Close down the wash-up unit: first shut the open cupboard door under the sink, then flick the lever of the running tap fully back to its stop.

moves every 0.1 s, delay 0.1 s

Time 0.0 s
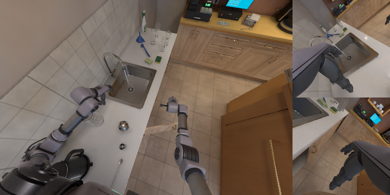C563 R553716343501600500535500594096t515488623i526605624m505606625r484606622l460602603e547635245 L433657334500600500466500406096t515512623i526395624m505394625r484394622l460398603e381629245

hold
R502509494502500499500t500503501i500497501m500496500r500496500l501497501 L500494503502498500500t500497501i500503501m500504500r500504500l501503501
R504522485506500497500t500505501i500495501m500495500r500495500l501497502 L500485509504495500500t500496501i500505501m500505500r500505500l501503502
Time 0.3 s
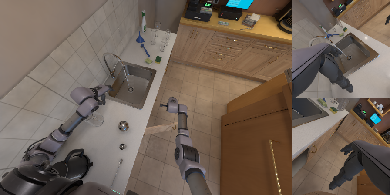C563 R553716343501600500535499594096t515488623i526605624m505606625r484606622l460602603e547635245 L433657334500600500466500406096t515512623i526395624m505394625r484394622l460398603e381629244

R505535473510500496500m500495500r500495500 L500477513506493499500t500495501m500505500r500505500
R504540465512499496500t500504501i500495500m500495500r500495500 L500471517508491498500t500496501i500505500m500505500r500505500
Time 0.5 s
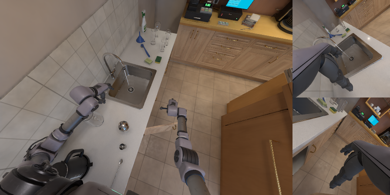C563 R554722339504600506534493594095t515492624i525601626m505602625r484602622l461599604e547637242 L433653336500600504471504405096t515509624i525399626m505398625r484398622l461401604e381630245

R502540459513498497500t500506500i500495500m500495500r500495500l500499501 L499468518510490498500t500494500i500505500m500505500r500505500l500501501
R500537455514496498500m500495500r500495500l500498501 L499467518510490498500m500505500r500505500l500502501
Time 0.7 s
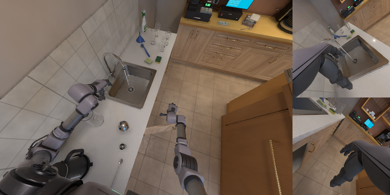C563 R555731332506599515533484593090t515494624i525598626m505600625r485599622l461599605e547641235 L433646340502599510477511403090t515506624i525402626m505401625r485401622l461401605e382630248

R500532452514496498500i500495500m500495500r500495500l501497502 L498468516510490498500t500496500i500505500m500505500r500505500l501503502
R498528450513496499500t500504500i500496500m500495500r500495500l501496502 L498468515510490497500t500496500i500504500m500505500r500505500l501504502
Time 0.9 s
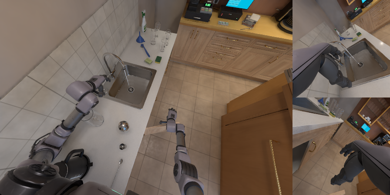C563 R555740319507596528529472591082t515499624i525595626m505596625r485595622l461597606e547647222 L433637345502598520487520403082t515502624i525405626m505404625r485405622l461403606e385631252

R496523449512495500500t500505500i500496500m500495500r500495500 L498468515510491496500t500495500i500504500m500505500r500505500
R495519447511494500500t500505500i500496500m500495500r500495500 L497467515510491496500i500504500m500505500r500505500
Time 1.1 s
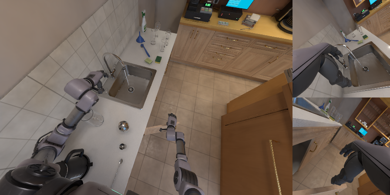C563 R555744311507594534527465590078t515500624i525593626m505593625r485593622l462595607e547649218 L432632348503597525493525404078t515500625i525407626m505407625r485407622l462405607e386632253

R494514447511494501500t500505500i500496500m500495500r500495500l501496501 L496468513510491497500t500496500i500504500m500505500r500505500l501504501
R494512446510494501500t500505500i500496500m500495500r500495500l501496502 L496468513510491496500t500496500i500504500m500505500r500505500l501504502
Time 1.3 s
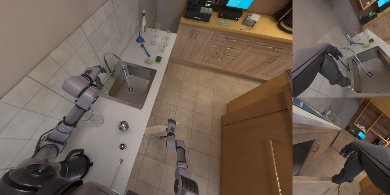C563 R553747300505591542523458588072t515503624i524590626m505590625r485590622l462594607e547651209 L431624351504594533500533405072t515497624i524410626m505410625r485410622l462406607e388632256

R493509445509494501500t500505500i500496500m500495500r500495500l500498501 L496468512510491496500t500496500i500504500m500505500r500505500l500502501
R492506445508494501500t500505500i500496500m500495500r500495500l501497501 L495467512510491496500t500496500i500504500m500505500r500505500l501503501
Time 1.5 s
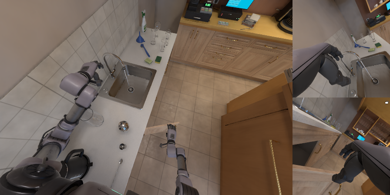C563 R552750289502587549519452586066t515506624i524588626m505587625r486587622l463591608e547652202 L431617354505592540507539408068t515495625i524412626m505413625r486413622l463409608e390632259

R492503446508495501500t500504500i500495500m500495500r500495500l501494501 L495468511510492495500t500496500i500505500m500505500r500505500l501506501
R492502445508495501500t500504500i500495500m500495500r500495500l501493501 L495467511510492495500t499496500i500505500m500505500r500505500l501507501
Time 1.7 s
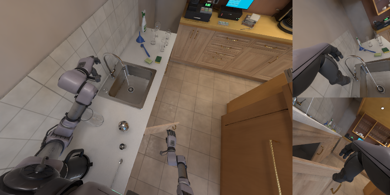C563 R550751277499584554516447583061t515509624i524585626m505584625r486584622l463589609e548652194 L430610357505588547514546412063t516493625i524415626m505416625r486416622l463411609e393633262

R491500445507495501500t500504500i500495500m500495500r500495500l501495500 L494467511511492495500t499496500i500505500m500505500r500505500l501505500
R492498445506494501500t499504500i500495500m500495500r500495500l501496500 L495467510511492495500t500496500i500505500m500505500r500505500l501504500
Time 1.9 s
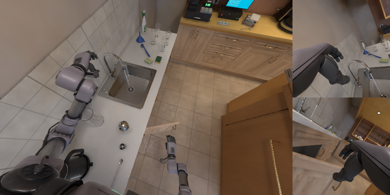C563 R548751265497581558513442581055t516511624i524582626m505581625r486581622l464584610e548652188 L428603360505584553521551417057t515490625i524418626m505419625r486419622l464416610e394632265

R491496446506495501500t499504500i500495500m500495500r500495500l501496500 L494470508510493495500t500496500i500505500m500505500r500505500l501504500
R491495445506495501500t500504500i500495500m500495500r500495500l501496500 L495472508509493496500t500496500i500505500m500505500r500505500l501504500
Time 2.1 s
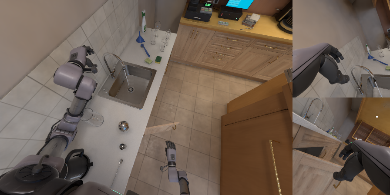C563 R546750254494579562510439579050t515514624i523579626m505578625r486578622l465581610e548652182 L427596362505580560528557422052t515488624i523421626m505422625r486422622l465419610e397632269

R490494446505495501500t500504500i500495500m500495500r500495500l501496500 L495477506507494497500t500496500i500505500m500505500r500505500l501504500
R491492448504495501500t500504500i500495500m500495500r500495500l501496500 L497483504505496497500t500496500i500505500m500505500r500505500l501504500
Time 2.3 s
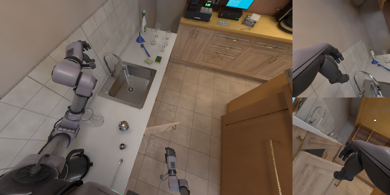C563 R544749242491576565508436576045t515516624i523576626m505575625r487574622l465579610e549651176 L426590364504576565533560427046t515486624i523424626m505425625r487425622l465421610e400632272

R491491447504495501500t500504500i499495500m500495500r500495500l501496500 L498489503504498498500t500495500i499505500m500505500r500505500l501504500
R491490447504496501500t500504500i499495500m500495500r500495500l501496500 Lt500495500i499505500m500505500r500505500l501504500
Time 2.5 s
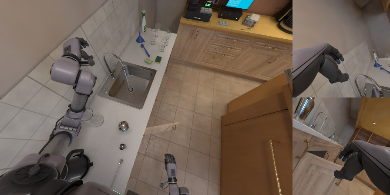C563 R541746227487573567505433574038t515519624i523572626m505571625r487571622l466576610e549649168 L425586365504573568537562431039t515483625i523428626m505429625r487429622l466424610e402631274

R491489449503496500500t500504500i499494500m500495500r500495500l501496500 L500499500t500495500i499506500m500505500r500505500l501504500
R490489448502496500500t500505500i499494500m500495500r500495500l501496500 Lt500495500i499506500m500505500r500505500l501504500
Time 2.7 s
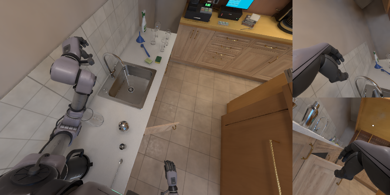C563 R540744219486572568504432573034t515520624i523570626m505568625r487568622l466574610e549648166 L425586365505573568537563431034t515480625i523430626m505432625r487432622l466426610e402631274

R490488448501496501500t500505500i499494500m500495500r500495500l501496500 Lt500495500i499506500m500505500r500505500l501504500
R491487448501496501500t500505500i499494500m500495500r500495500l501495500 Lt500495500i499506500m500505500r500505500l501505500
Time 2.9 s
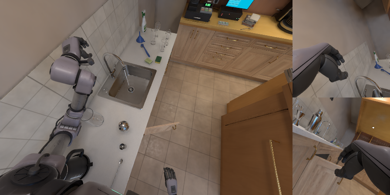C563 R538742207484571568501431572028t515523624i522566626m505565625r488565622l467571610e549646161 L425586365504573568537563431028t515477625i522434626m505435625r488435622l467429610e402631274

R491487450501496500500t500505500i499494500m500495500r500495500l501495500 Lt500495500i499506500m500505500r500505500l501505500
R491487453500496500500t500505500i499494500m500495500r500495500l501495500 Lt500495500i499506500m500505500r500505500l501505500
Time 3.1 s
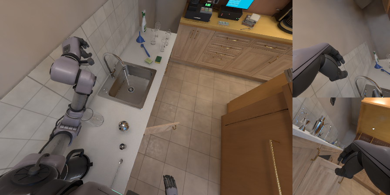C563 R536739196482571568499431572021t515526624i522562626m505562625r488562622l467568610e550644156 L425586365505573568537563431022t515475625i522438626m505438625r488438622l467432610e402631274

R493488461500497500500t500505500i499494500m500495500r500495500l501494500 Lt500495500i499506500m500505500r500505500l501506500
R495490469500498500500t500505500i499494500m500495500r500495500l501494500 Lt500495500i499506500m500505500r500505500l501506500
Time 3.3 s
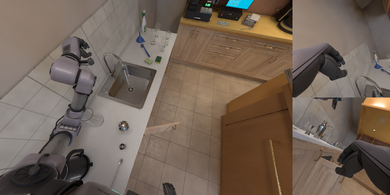C563 R534736186480571568497431572015t515529625i521559626m505559625r488559622l468565610e550642152 L425586365504573568537563431016t515472625i521441626m505441625r488441622l468435610e402631274

R496493481t500505500i499493500m500495500r500495500l501494500 Lt500494500i499507500m500505500r500505500l501506500
R498497492500499501500t500505500m500495500r500495500l501494500 Lt500494500m500505500r500505500l501506500
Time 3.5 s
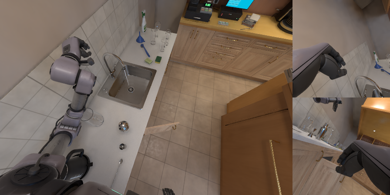C563 R533734181479571567497431572009t515532625i521555626m505556626r488556622l469561610e550641150 L425586365504573568537563431009t515469625i521445626m505444626r488444622l469439610e402631274

Rt500505500m500495500r500496500l501494500 Lt500494500m500505500r500505500l501506500
Rt500505500i500498499r500497500l501494500 Lt500494500i500502499l501506500
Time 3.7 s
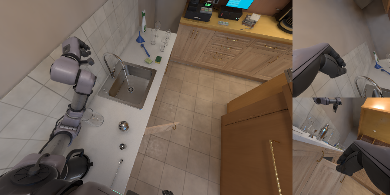C563 R533734179478571567497431572003t515535625i521552626m505553626r489553622l470558610e550641149 L425586365504573568537563431002t515465625i521448626m505447626r489447622l470442610e402631274

Rt500505500l501495500 Lt500494500l501505500
Rt500506500 B503500501
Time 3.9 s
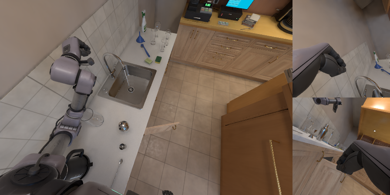C563 R533734180478571567497431572000t515538625i521550625m505551626r489551622l470554610e550641150 L425586365504573568537563431000t515462625i521450626m505449626r489449622l470446610e402631274

Rt500506498i500497499m500498499 Lt501487495i499507497m500503498 B509499502
Rt502519492i499489496m500495497 Lt503477489i499513494m500506496 B519498505
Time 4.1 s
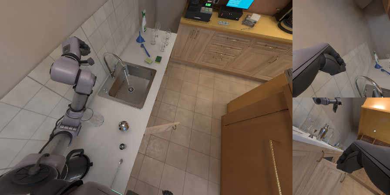C563 R533734179478571567497431572000t515541625i521552626m505550625r489551622l471552610e550641150 L425586365504573568537563431000t515459625i521449626m505450625r489450622l471448610e402631274

Rt502519491i499488495 Lt503474487i499515493m500507496 B529498507
Rt502513495i499492496m500497498 Lt503481492i499512495m500505498 B538497510
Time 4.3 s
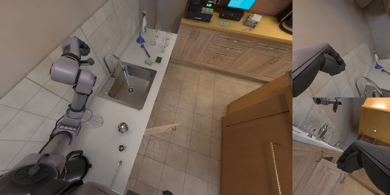C563 R533734179478571567497431572000t514543624i521551626m505550625r489551622l471552610e549641148 L425586365504573568537563431000t514456623i521449625m505451624r489450622l471448610e401631273

Rt501502500i500497499m500499500 L500500501t502491496i499507497m500502499 B546497512
Rt501500499i500498499m500499500 Lt501500499i500502499m500501500 B552496514
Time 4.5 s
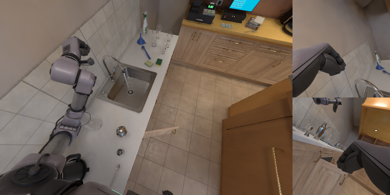C563 R533734180478571567497430572000t514543623i521551625m505550625r489551622l471552610e549641147 L425586365504573569537563431000t514456623i521449625m505450625r489450622l471448610e401631273

Rm500499500 Lt501501499i500502499m500499500 B559496515
Lt500500499m500499500 B563496516
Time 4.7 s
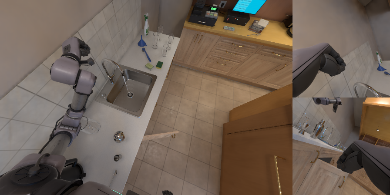C563 R533734180478571567497430572000t515541624i521551626m505550625r489551622l471552610e548641147 L425586365505573569537563431000t514458623i521449625m505450625r489450622l471448610e401631272

Lm500500501 B567495517
Lm500501500 B569495518
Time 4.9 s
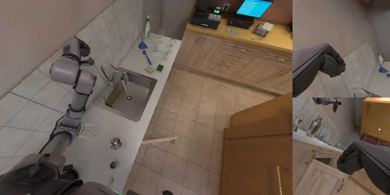C563 R533734180478571567497430572000t515540623i521551625m505549625r489551622l471552610e550641150 L425586365505573569537563431000t514459623i521449625m505450625r489450622l471448610e402631274

R500500500 B570495518
B570496518
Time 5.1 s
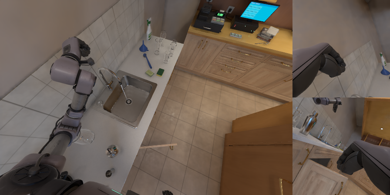C563 R533734179478571567497431572000t515540623i521551625m505549625r489551622l471552610e548641146 L425586365505573568537562431000t514459623i521449625m505450625r489450622l471448610e400631271

B567496517
B564496517
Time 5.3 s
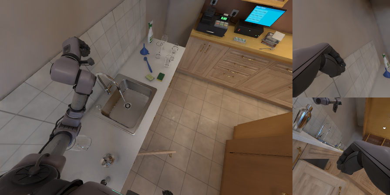C563 R533734180478571567497430572000t515540623i521551625m505549625r489551622l471552610e548641146 L425586365505573569537563431000t514459623i521449625m505450625r489450622l471448610e400631271

Lt501497500 B559496516
B554496514
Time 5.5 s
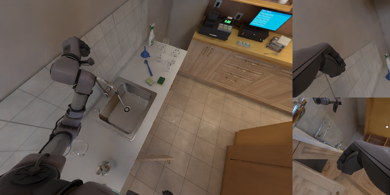C563 R533734180478571567497430572000t515540623i521551625m505549625r489551622l471552610e548641146 L425586365505573569537563431000t514459623i521449625m505450625r489450622l471448610e401631272

B549496512
B541497511
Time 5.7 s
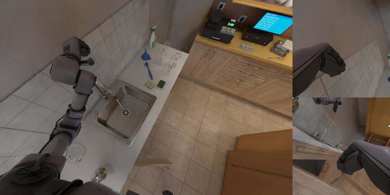C563 R533734180478571567497430572000t515540623i521551625m505549625r489551622l471552610e549641147 L425586365505573569537563431000t514459624i521449625m505450625r489450622l471448610e401631272

B532497509
B523498506
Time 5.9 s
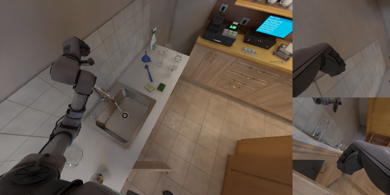C563 R533734180478571567497430572000t515540623i521551625m505549625r489551622l471552610e549641148 L425586365505573569537563431000t514459624i521449625m505450625r489450622l471448610e401631273

Rt501503500 B513499503
Rt501504500i500497499
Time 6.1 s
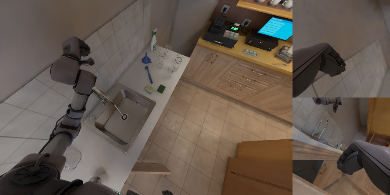C563 R533734180478571567497430572000t515540623i521551625m505549625r489551622l471552610e550641149 L425586365505573568537563431000t514459624i521449625m505450625r489450622l471448610e401631274

hold
hold
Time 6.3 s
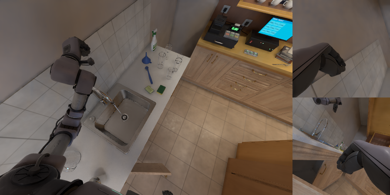C563 R533734180478571567497431572000t515541624i521551625m505549625r489551622l471552610e550641150 L425586365504573568537563431000t514459624i521449625m505450625r489450622l471448610e402631274

Li500503499
Lt501497499
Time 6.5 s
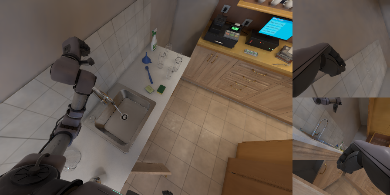C563 R533734180478571567497431572000t515541624i521551625m505549625r489551622l471552610e550641150 L425586365504573568537563431000t514459624i521449625m505450625r489450622l471448610e402631274

hold
Rt500503499i500498500
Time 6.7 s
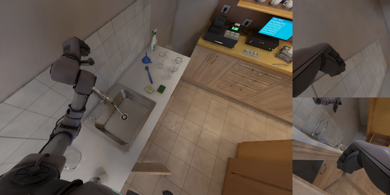C563 R533734180478571567497431572000t515541624i521551625m505549625r489551622l471552610e550641150 L425586365504573568537563431000t515459624i521449625m505450625r489450622l471448610e402631274

hold
Ri500497499
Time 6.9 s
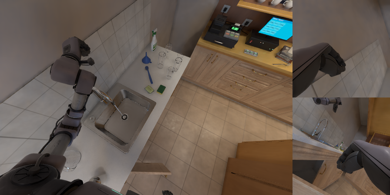C563 R533734180478571567497431572000t515541624i521552626m505549625r489551622l471552610e550641150 L425586365504573568537563431000t515459624i521449625m505450625r489450622l471448610e402631274

Rt501503499
R500501500 L500501500
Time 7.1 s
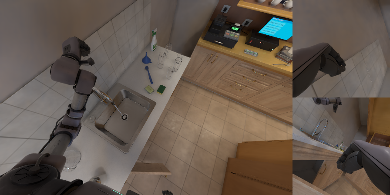C563 R533734180478571567497431572000t515541624i521551626m505549625r489551622l471552610e550641150 L425586365504573568537563431000t515459624i521449625m505450625r489450622l471448610e402631274

R500504500i500497499e500504500 L500504500e500504500
R500509501e499508498 L500509500e500509500
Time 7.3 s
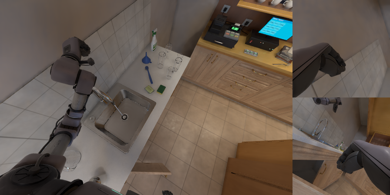C563 R533734180478571567497430572000t515541624i521551626m505549625r489551622l471552610e550641150 L425586365504573568537563431000t515459624i521449625m505450625r489450622l471448610e402631274

R500515499e499514498 L500515500e500515501
R500520500e501521504 L500519500e500520500
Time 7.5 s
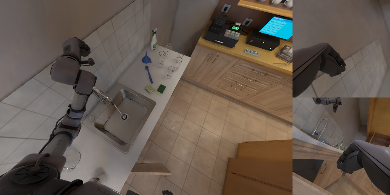C563 R533734180478571567497431572000t515541624i521551626m505549625r489551622l471552610e550640150 L425586365504573568537563431000t515459624i521449625m505450625r489450622l471448610e402631274

R500525500e507532523 L500524500e499523497
R500526500e508533526 L500526500e499523496
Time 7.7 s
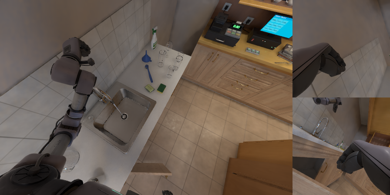C563 R533734180478571567497431572000t515541624i521551626m505549625r489551622l471552610e550640151 L425587365504573568537563431000t515459624i521449625m505450625r489450622l471448610e402630274

R500525501e504527512 L500524501e499522498
R500525499e501523503 L500524500e500523499
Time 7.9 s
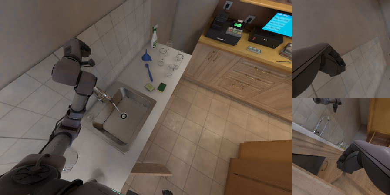C563 R533735180478571567497431572000t515541624i521551626m505549625r489551622l471552610e552645157 L425587365505573569537563431000t515459624i521449625m505450625r489450622l471448610e401632273

R500524499i500498499e500522500 L500523500e500522500
R501524500e500523501 L500523500e500523499
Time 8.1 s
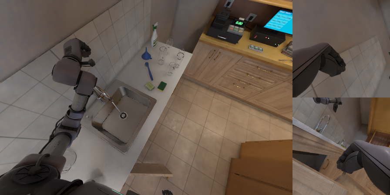C563 R533735180478571567497431572000t515541624i521551626m505549625r489551622l471552610e552643157 L425588365505573569537563431000t515459624i521449625m505450625r489450622l471448610e401631273

R500524499e500522500 L500522500e500522500
R500523500t500503499e500522499 L500522500e500522500
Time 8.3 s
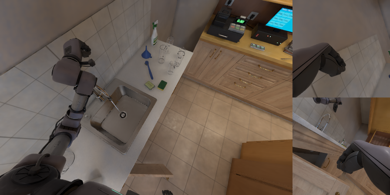C563 R533735180478571567497431572000t515541624i521551626m505549625r489551622l471552610e552643157 L425588365505573568537563431000t515459624i521449625m505450625r489450622l471448610e401631273

R500524500i500497499e500523500 L500524500e500523499
R500523499e500522499 L500522500e500522500
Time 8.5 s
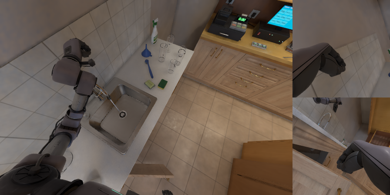C563 R533735180478571567497431572000t515541624i521551626m505549625r489551622l471552610e552643157 L425587365505573568537563431000t515459624i521449625m505450625r489450622l471448610e401631273

R500523499t501503499e500522499 L500522500e500522500
R500524499e500523501 L500523500e500523499
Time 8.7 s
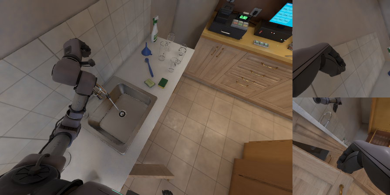C563 R533735180478571567497431572000t515541624i521551626m505549625r489551622l471552610e552645157 L425587365505573568537563431000t515459624i521449625m505450625r489450622l471448610e401632273

R500524500e500523501 L500523500e500523499
R500523500e500522499 L500522500e501522500
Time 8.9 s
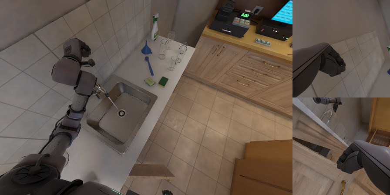C563 R533735180478571567497431572000t515541624i521551626m505549625r489551622l471552610e552643157 L425587365505573568537563431000t515459624i521449625m505450625r489450622l471448610e401631273

R500522500e498520494 L500521500e501522501
R500518500e493510476 L500518500e502520503
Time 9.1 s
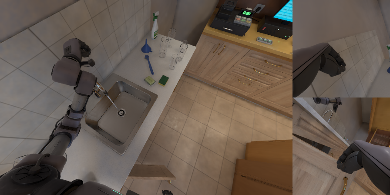C563 R533735180478571567497431572000t515541624i521551626m505549625r489551622l471552610e552643157 L425587365504573568537563431000t515459624i521449625m505450625r489450622l471448610e401631273

R500513500e492504473 L500513500e502516504
R500506498e496502487 L500506499e501508502
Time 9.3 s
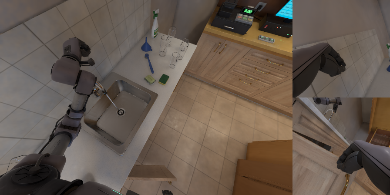C563 R533734180478571567497430572000t515541624i521551626m505549625r489551622l471552610e551642153 L425586365504573568537563431000t515459624i521449625m505450625r489450622l471448610e401631274

Re500501499
hold
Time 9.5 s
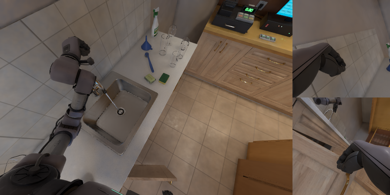C563 R533733180478571567497431572000t515541624i521551626m505549625r489551622l471552610e550641149 L425585365504573569537563431000t515459624i521449625m505450625r489450622l471448610e402631275

hold
hold
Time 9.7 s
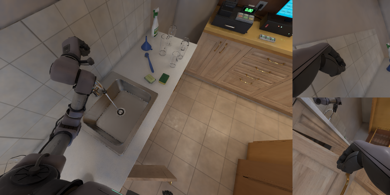C563 R533734180478571567497431572000t515541624i521551626m505549625r489551622l471552610e550641149 L425586365504573568537563431000t515459624i521449625m505450625r489450622l471448610e401631274

R499502502
R496510513497501500500
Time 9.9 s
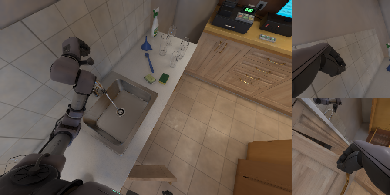C563 R533734180478571567497431572000t515541624i521551626m505549625r489551622l471552610e550641150 L425586365504573568537563431000t515459624i521449625m505450625r489450622l471448610e401631274

R493518526495502499500 L500502502500499500500
R495516533498501499500 L499509508498495499500
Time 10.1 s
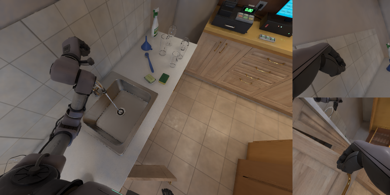C563 R531738185479573565497433574000t515541624i521551626m505549625r489551622l471552610e548642151 L425586365504573568537563431000t515459624i521449625m505450625r489450622l471448610e402632274

R500508537503499499500 L500518515495489499500
R503503538505497498500 L503524517492486500500
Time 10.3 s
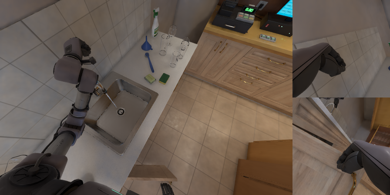C563 R531739191480573566497433574000t515541624i521551626m505549625r489551622l471552610e548643153 L425588367502574567541561432000t515459624i521449625m505450625r489450622l471448610e406633275

R501502537506496498500 L506527516490485501500
R497502541507494498500 L505529514489484502500
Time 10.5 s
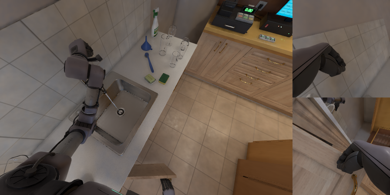C563 R531740199479570568494430571000t515541624i521551626m505549625r489551622l471552610e548645157 L425594370495578562548556433000t515459624i521449625m505450625r489450622l471448610e418636278

R495501546507492498500 L505529511489483503500
R492501549506490498500 L504531506490483504500
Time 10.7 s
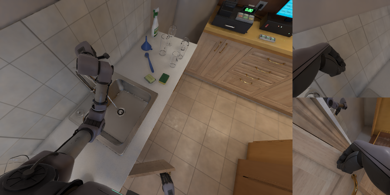C563 R530740208477567571490426567000t515541624i521551626m505549625r489551622l471552610e549647162 L426601373487583554555551434000t515459624i521449625m505450625r489450622l471448610e430636280

R489501550505488498500 L503533502491483505500
R485501550504488499500 L501537499492483506500
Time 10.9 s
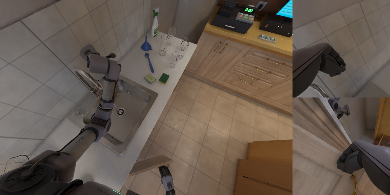C563 R528740218472564572484423562000t515541624i521551626m505549625r489551622l471552610e549649167 L427607373478586546562549438000t515459624i521449625m505450625r489450622l471448610e438636281

R481501551504488499500 L500539497493483506500
R477501548503488499500 L499541494495483506500
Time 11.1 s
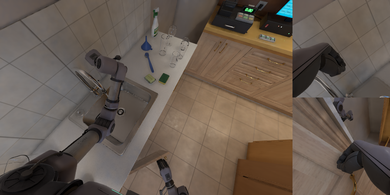C563 R524740229466562571478422558000t515541624i521551626m505549625r489551622l471552610e549650173 L426615373469587537567548444000t515459624i521449625m505450625r489450622l471448610e444637280

R474500546502488499500 L498544491496483508500
R470500544500488499500 L497547488497483509500
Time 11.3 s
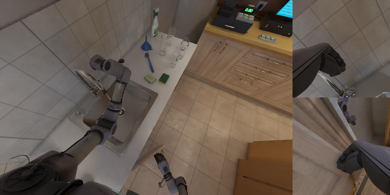C563 R519740240461561569472421554000t515541624i521551625m505549625r489551622l471552610e548652180 L426625371460587529572549451000t515459624i521449625m505450625r489450622l471448610e447638278

R468500541499489498500 L496545487499484509500
R465500539499490498500 L495548484501484511500
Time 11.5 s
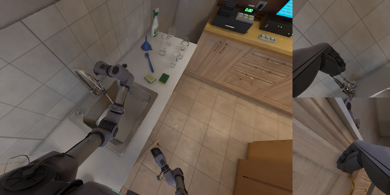C563 R512740249455561565467421551000t515541624i521551625m505549625r489551622l471552610e546652187 L425634368451584522574554459000t515459624i521449625m505450625r489450622l471448610e448639275

R466500534498491498500 L496545483503485512500
R469500527498493498500t500503499 L497539484504488513500
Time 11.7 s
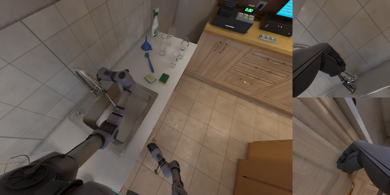C563 R504740257452562562462422549000t515541624i521551625m505549625r489551622l471552610e542653193 L423644364441579517573561469000t515459624i521449625m505450625r489450622l471448610e449641272

R474500519498495498500 L498531486505491512500
R479500514498496499500 L499524489505494510500
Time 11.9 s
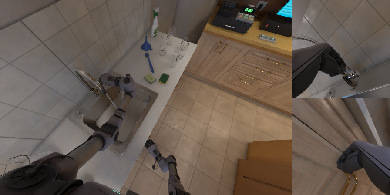C563 R496740263450564558458423548000t515541624i521551625m505549625r489551622l471552610e538652199 L423653360431571514568570478000t515459624i521449625m505450625r489450622l471448610e450642270

R484500510 L500515492505496508500
R491500506 L500507497
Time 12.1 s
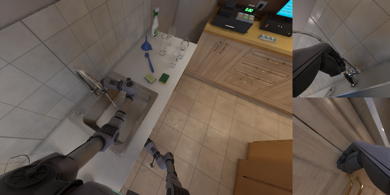C563 R494740264449565556456424548000t514540624i521549625m505549625r489551622l471552610e537652201 L422656358427567514564574482000t515459624i521449625m505450625r489450622l471448610e450642269

R493499504 L499502500501499501500
Ri500502501
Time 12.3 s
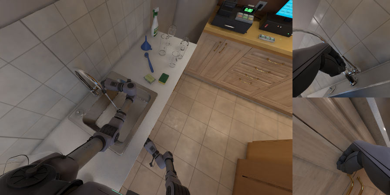C563 R493740265449565556456424549000t514538624i520547624m505549625r489551622l471552610e537652203 L423657358425565515563576484000t515459624i521449625m505450625r489450622l471448610e450642269

R494499503500500500500t501505498i500503501
hold
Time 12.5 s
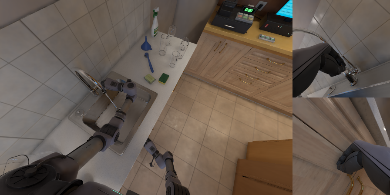C563 R493740265449565556456424549000t514538624i520546624m505548625r489551622l471552610e537652203 L423657358425565514563576484000t515459624i521449625m505450625r489450622l471448610e450642270

Rt501505498
Ri500504501
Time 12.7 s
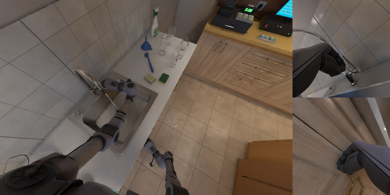C563 R493740265449566555456425549000t513538624i520546624m505548624r489551622l471552610e536652202 L423657358425565514563576484000t515459624i521449625m505450625r489450622l471448610e450642270

Rt501504498
L497499501
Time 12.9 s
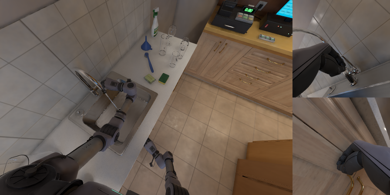C563 R493740265449566556456425549000t513538624i520547623m505548624r489551622l471552610e536652202 L423657358425565514563576484000t515459624i521449625m505450625r489450622l471448610e450642270

Rt501504499 L495498501
Ri500504502
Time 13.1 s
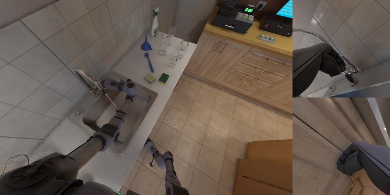C563 R493740265449566556456425549000t514538623i520547623m505548624r489551622l471552610e536652202 L422657358425565514563576484000t515459624i521449625m505450625r489450622l471448610e450642270

hold
Rt501504499
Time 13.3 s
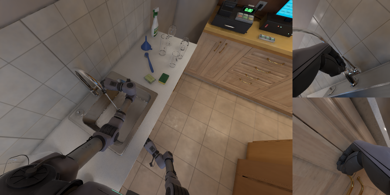C563 R493740265449566556456425549000t513537624i520546623m505547624r489551622l471552610e536652202 L422657358425565514563576484000t515459624i521449625m505450625r489450622l471448610e449642270

Ri500505502
R498499500 L496499503
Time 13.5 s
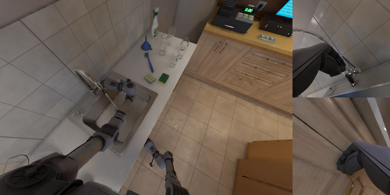C563 R493740265449566556456425549000t513537624i520546623m505548624r489551622l471552610e536652202 L422657358425565514563576484000t515459624i521449625m505450625r489450622l471448610e449642270

R514497492501500501500 L486498509
R531495482502500502500 L476496514
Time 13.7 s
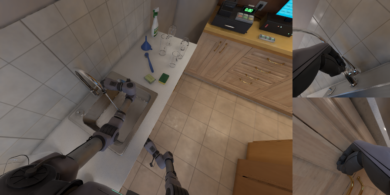C563 R494740264449565556456424548000t514538624i521548624m505549625r489551622l471552610e536652201 L421657359425565514563576484000t515459624i521449625m505450625r489450622l471448610e449642270

R543495474501500501500t500502499i500501500 L475496514
R548494472t500501500i500501500m500501500r500501500l500501500 L477496513
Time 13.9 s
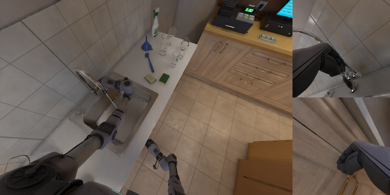C563 R502739260448564556457423548000t514539623i521551625m505549625r489551622l471552610e538652195 L415656362425565514563576484000t515459624i521449625m505451625r489450622l471448610e447641272

R547493473t499486503i501516504m500516504r499514504l498511502 L476494515t500497499i500502500
R542493477500500500500t499462503i503536503m500537504r497537504l493532501 L475493517
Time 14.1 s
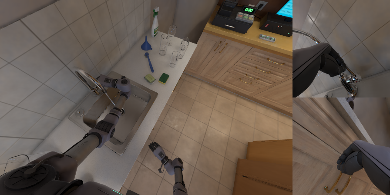C563 R512737254448565556456424548000t514539623i521552625m505550625r489551622l471552610e542652187 L411655364425565514563576484000t514460624i521451624m505451625r489450622l471448610e443640274

R535494481t500450499i505548499m500552500r496549500l491542496 L479495514t501496499
R527496484t501461496l492536492 L482496511
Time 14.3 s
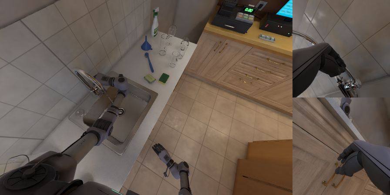C563 R523736248448565556456424548062t513507627i524585629m505584629r486584626l465581611e549651179 L406654367425565514563576485000t513463624i520455623m505453624r489450622l471448610e440639277

R513498493500501500500i502522495m500522496r498518497 L488498508t502494498i500495502
R501499501m500508498r499509497l498508496 L489498507t502494498i501493502
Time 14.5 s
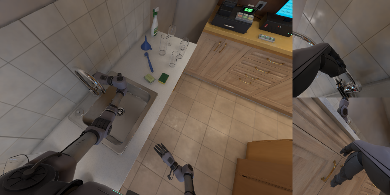C564 R527735245448565556456424548096t514491624i525601626m505602627r484600624l461597606e550651178 L405654368426565514563576485000t513464625i520457623m505454623r489450622l471448610e439638278

Rl499504498
Ri500501500 Lt501493498
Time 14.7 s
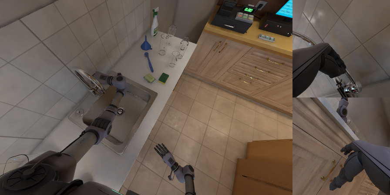C563 R527735245449565556456424548096t514487623i526606624m505606626r484604622l461600604e551651177 L405653368425565514563576485000t513465625i520458622m505456622r489450622l471448610e439638278

Rt501500500r500501500
Rt501501501
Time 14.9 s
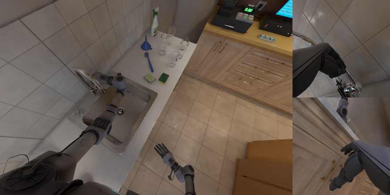C563 R527735245449565556456424548096t514487622i526607624m505606626r484606621l460602603e551651177 L405653368425565514563576485000t513465625i520457622m505456622r489450622l471448610e439638278

R495500504 Li501491503
R494501505
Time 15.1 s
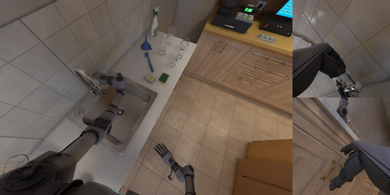C563 R527735245449565556456424548096t515487623i526605624m505606626r484606622l460602603e551651177 L405653368425565514563576485000t513465625i520457622m505456622r489450622l471448610e439638278

R493501506 Lt501494498
R494500505
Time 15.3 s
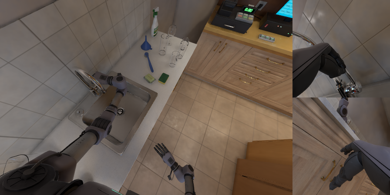C563 R527735246449565556456424548096t515488623i526605624m505606626r484606622l460602603e550651177 L405653368425565514563576485000t513465624i520457621m505456622r489450622l471448610e439638278

hold
hold
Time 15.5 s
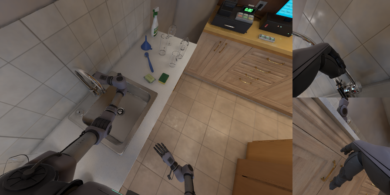C563 R526735246449565556456424548096t515488623i526605625m505606626r484606622l460602603e550651178 L405653368425565514563576485000t513465624i520457621m505456622r489450622l471448610e439638278

hold
L489499508i501490504m500494503
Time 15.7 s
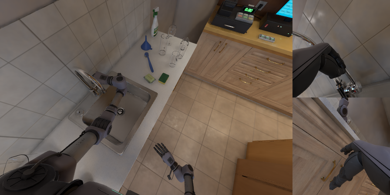C563 R526735246449565556456424548096t515488623i526605625m505606625r484606622l460602603e550651178 L405653368425565514563576485000t513465624i520457621m505456622r489450622l471448610e439638278

L488499509
R496500504 Lt501494498
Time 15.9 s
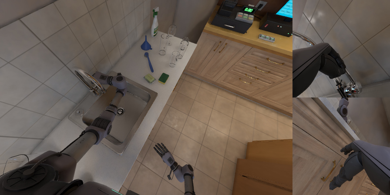C564 R526735246449565556456424549096t515488623i526605625m505606626r484606622l460602603e550651178 L404653368425565514563576485000t512466624i520458621m505457621r489450622l471448610e439638278

L488499509
Lt501494498
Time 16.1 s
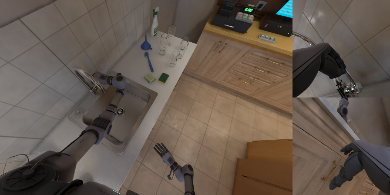C564 R526735246449565556456424549096t515488623i526605625m505606625r484606622l460602603e550651178 L404653368425565514563576485000t512466624i520458621m505457621r489450622l471448610e439638278

hold
L491499508
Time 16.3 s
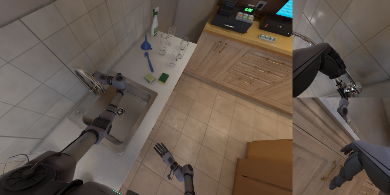C564 R526735246449565556456424549096t515488623i526605624m505606625r484606622l460602603e550651178 L404653368425565514563576485000t512466624i520458620m505457621r489450622l471448610e439638278

L506497503
L523495497t501494499m500493504
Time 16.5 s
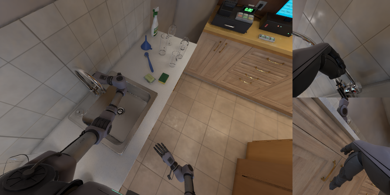C564 R526735246449565556456424548096t515488623i526605625m505606626r484606622l460602603e550651178 L405653368425565514563576485000t513466624i520457621m505456622r489450622l471448610e439638278

L539493490
L549495483t500499500m500498501r500499500l500499500
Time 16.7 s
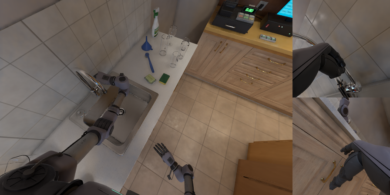C563 R525735247449565556457424548096t515488623i526605625m505606626r484606622l460602603e551651177 L411651367425565515563576485000t513461623i521448625m505451625r489450622l471448610e442639277

L550495482t499512503i501487504m500486503r499486503l497487502
L549494484t499535504i503463504m500463504r497467505l494473501
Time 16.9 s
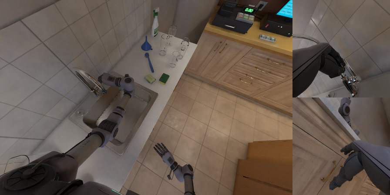C563 R526735246449565556456424548096t515488623i526605625m505606625r484606622l460602603e550651177 L422651363425565515563576484000t513461623i521447625m505449625r489449622l471447610e448640275

L548494485t500549499i505450498m500453501r496455501l491459496
L547494486499499500500t501541496m500458497r496459497
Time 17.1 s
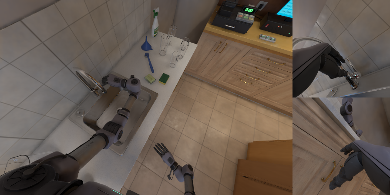C563 R526735247449565556457424548096t515488623i526605625m505606626r484606622l460602603e550651177 L432649360425565515563576484043t512483628i523423629m505426629r487427626l467429612e455640272

L541495489499497501500i502479495l496481495
L531496493499497501500t501508497r499489497l498490495
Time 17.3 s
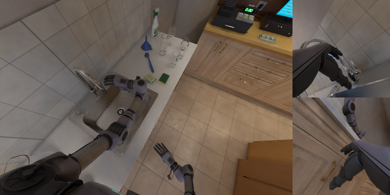C563 R526735247449565556457424548096t515488623i526605625m505606626r484606622l460602603e550651177 L442648357425565513563576484096t513509624i526397625m505399627r485400624l462406607e462638271

L518497496t501502499l499493497
Lt501500500
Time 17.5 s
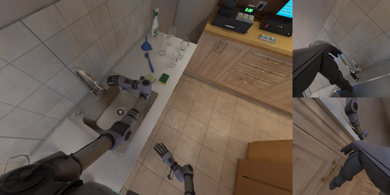C563 R526735247449565556457424548096t515488623i526605625m505606625r484606622l460602603e550651177 L448647355424564512563576485096t514513622i526393624m505394626r484394622l461401605e468636272

Li500501501
hold
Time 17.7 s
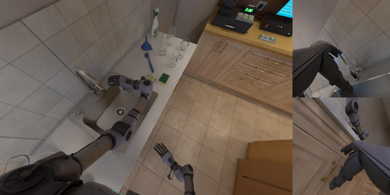C563 R526735247449565556457424548096t515488623i526605625m505606626r484606622l460602603e550651177 L449647355424564511563576485096t514514622i526393624m505394625r484394622l460399604e468636272

L500500501
Lt501499501
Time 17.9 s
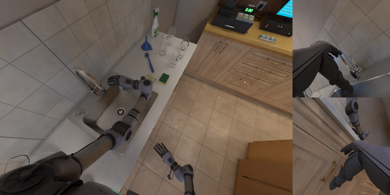C563 R526735247449565556457424548096t515488623i526605625m505606626r484606622l460602603e550651177 L449647355424564511563576485096t514513622i526396625m505394625r484394622l460398603e468636272

hold
hold
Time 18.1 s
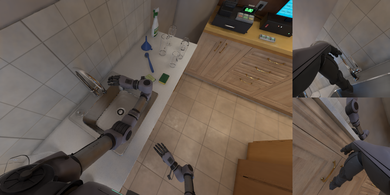C563 R526735247449565556457424548096t515488623i526605625m505606625r484606622l460602603e550651177 L449647355424564511563576485096t515513623i526396625m505394625r484394622l460398603e468636272

hold
hold
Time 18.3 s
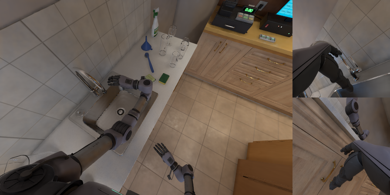C563 R526735247449565556457424548096t515488623i526605625m505606625r484606622l460602603e550651177 L449647355424564511563576485096t515513623i526396625m505394625r484394622l460398603e468636272

hold
hold
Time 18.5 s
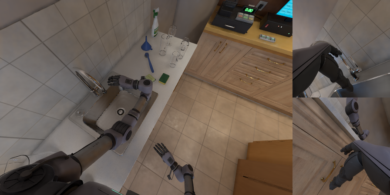C563 R526735247449565556457424548096t515488623i526605625m505606625r484606622l460602603e550651177 L449647355424564511563576485096t515512623i526396625m505394625r484394622l460398603e468636272

hold
hold
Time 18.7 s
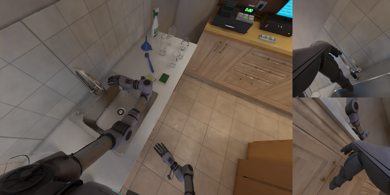C563 R526735247449565556457424548096t515488623i526605625m505606625r484606622l460602603e550651177 L449647355424564511563576485096t515512623i526396625m505394625r484394622l460398603e468636272

hold
hold
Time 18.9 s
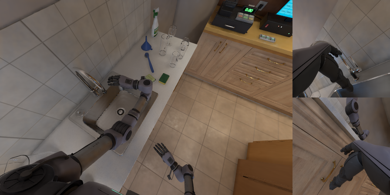C563 R526735247449565556457424548096t515488623i526605625m505606625r484606622l460602603e550651177 L449647355424564511563576485096t515512623i526396625m505394625r484394622l460398603e468636272

hold
hold
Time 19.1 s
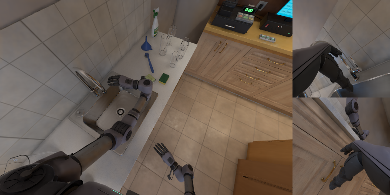C563 R526735247449565556457424548096t515488623i526605625m505606625r484606622l460602603e550651177 L449647355424564511563576485096t515512623i526396625m505394625r484394622l460398603e468636272

hold
hold
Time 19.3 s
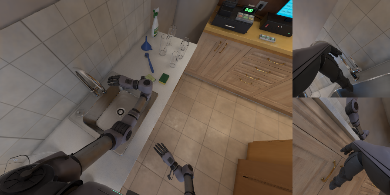C563 R526735247449565556457424548096t515488623i526605625m505606625r484606622l460602603e550651177 L449647355424564511563576485096t515512623i526396625m505394625r484394622l460398603e468636272

done
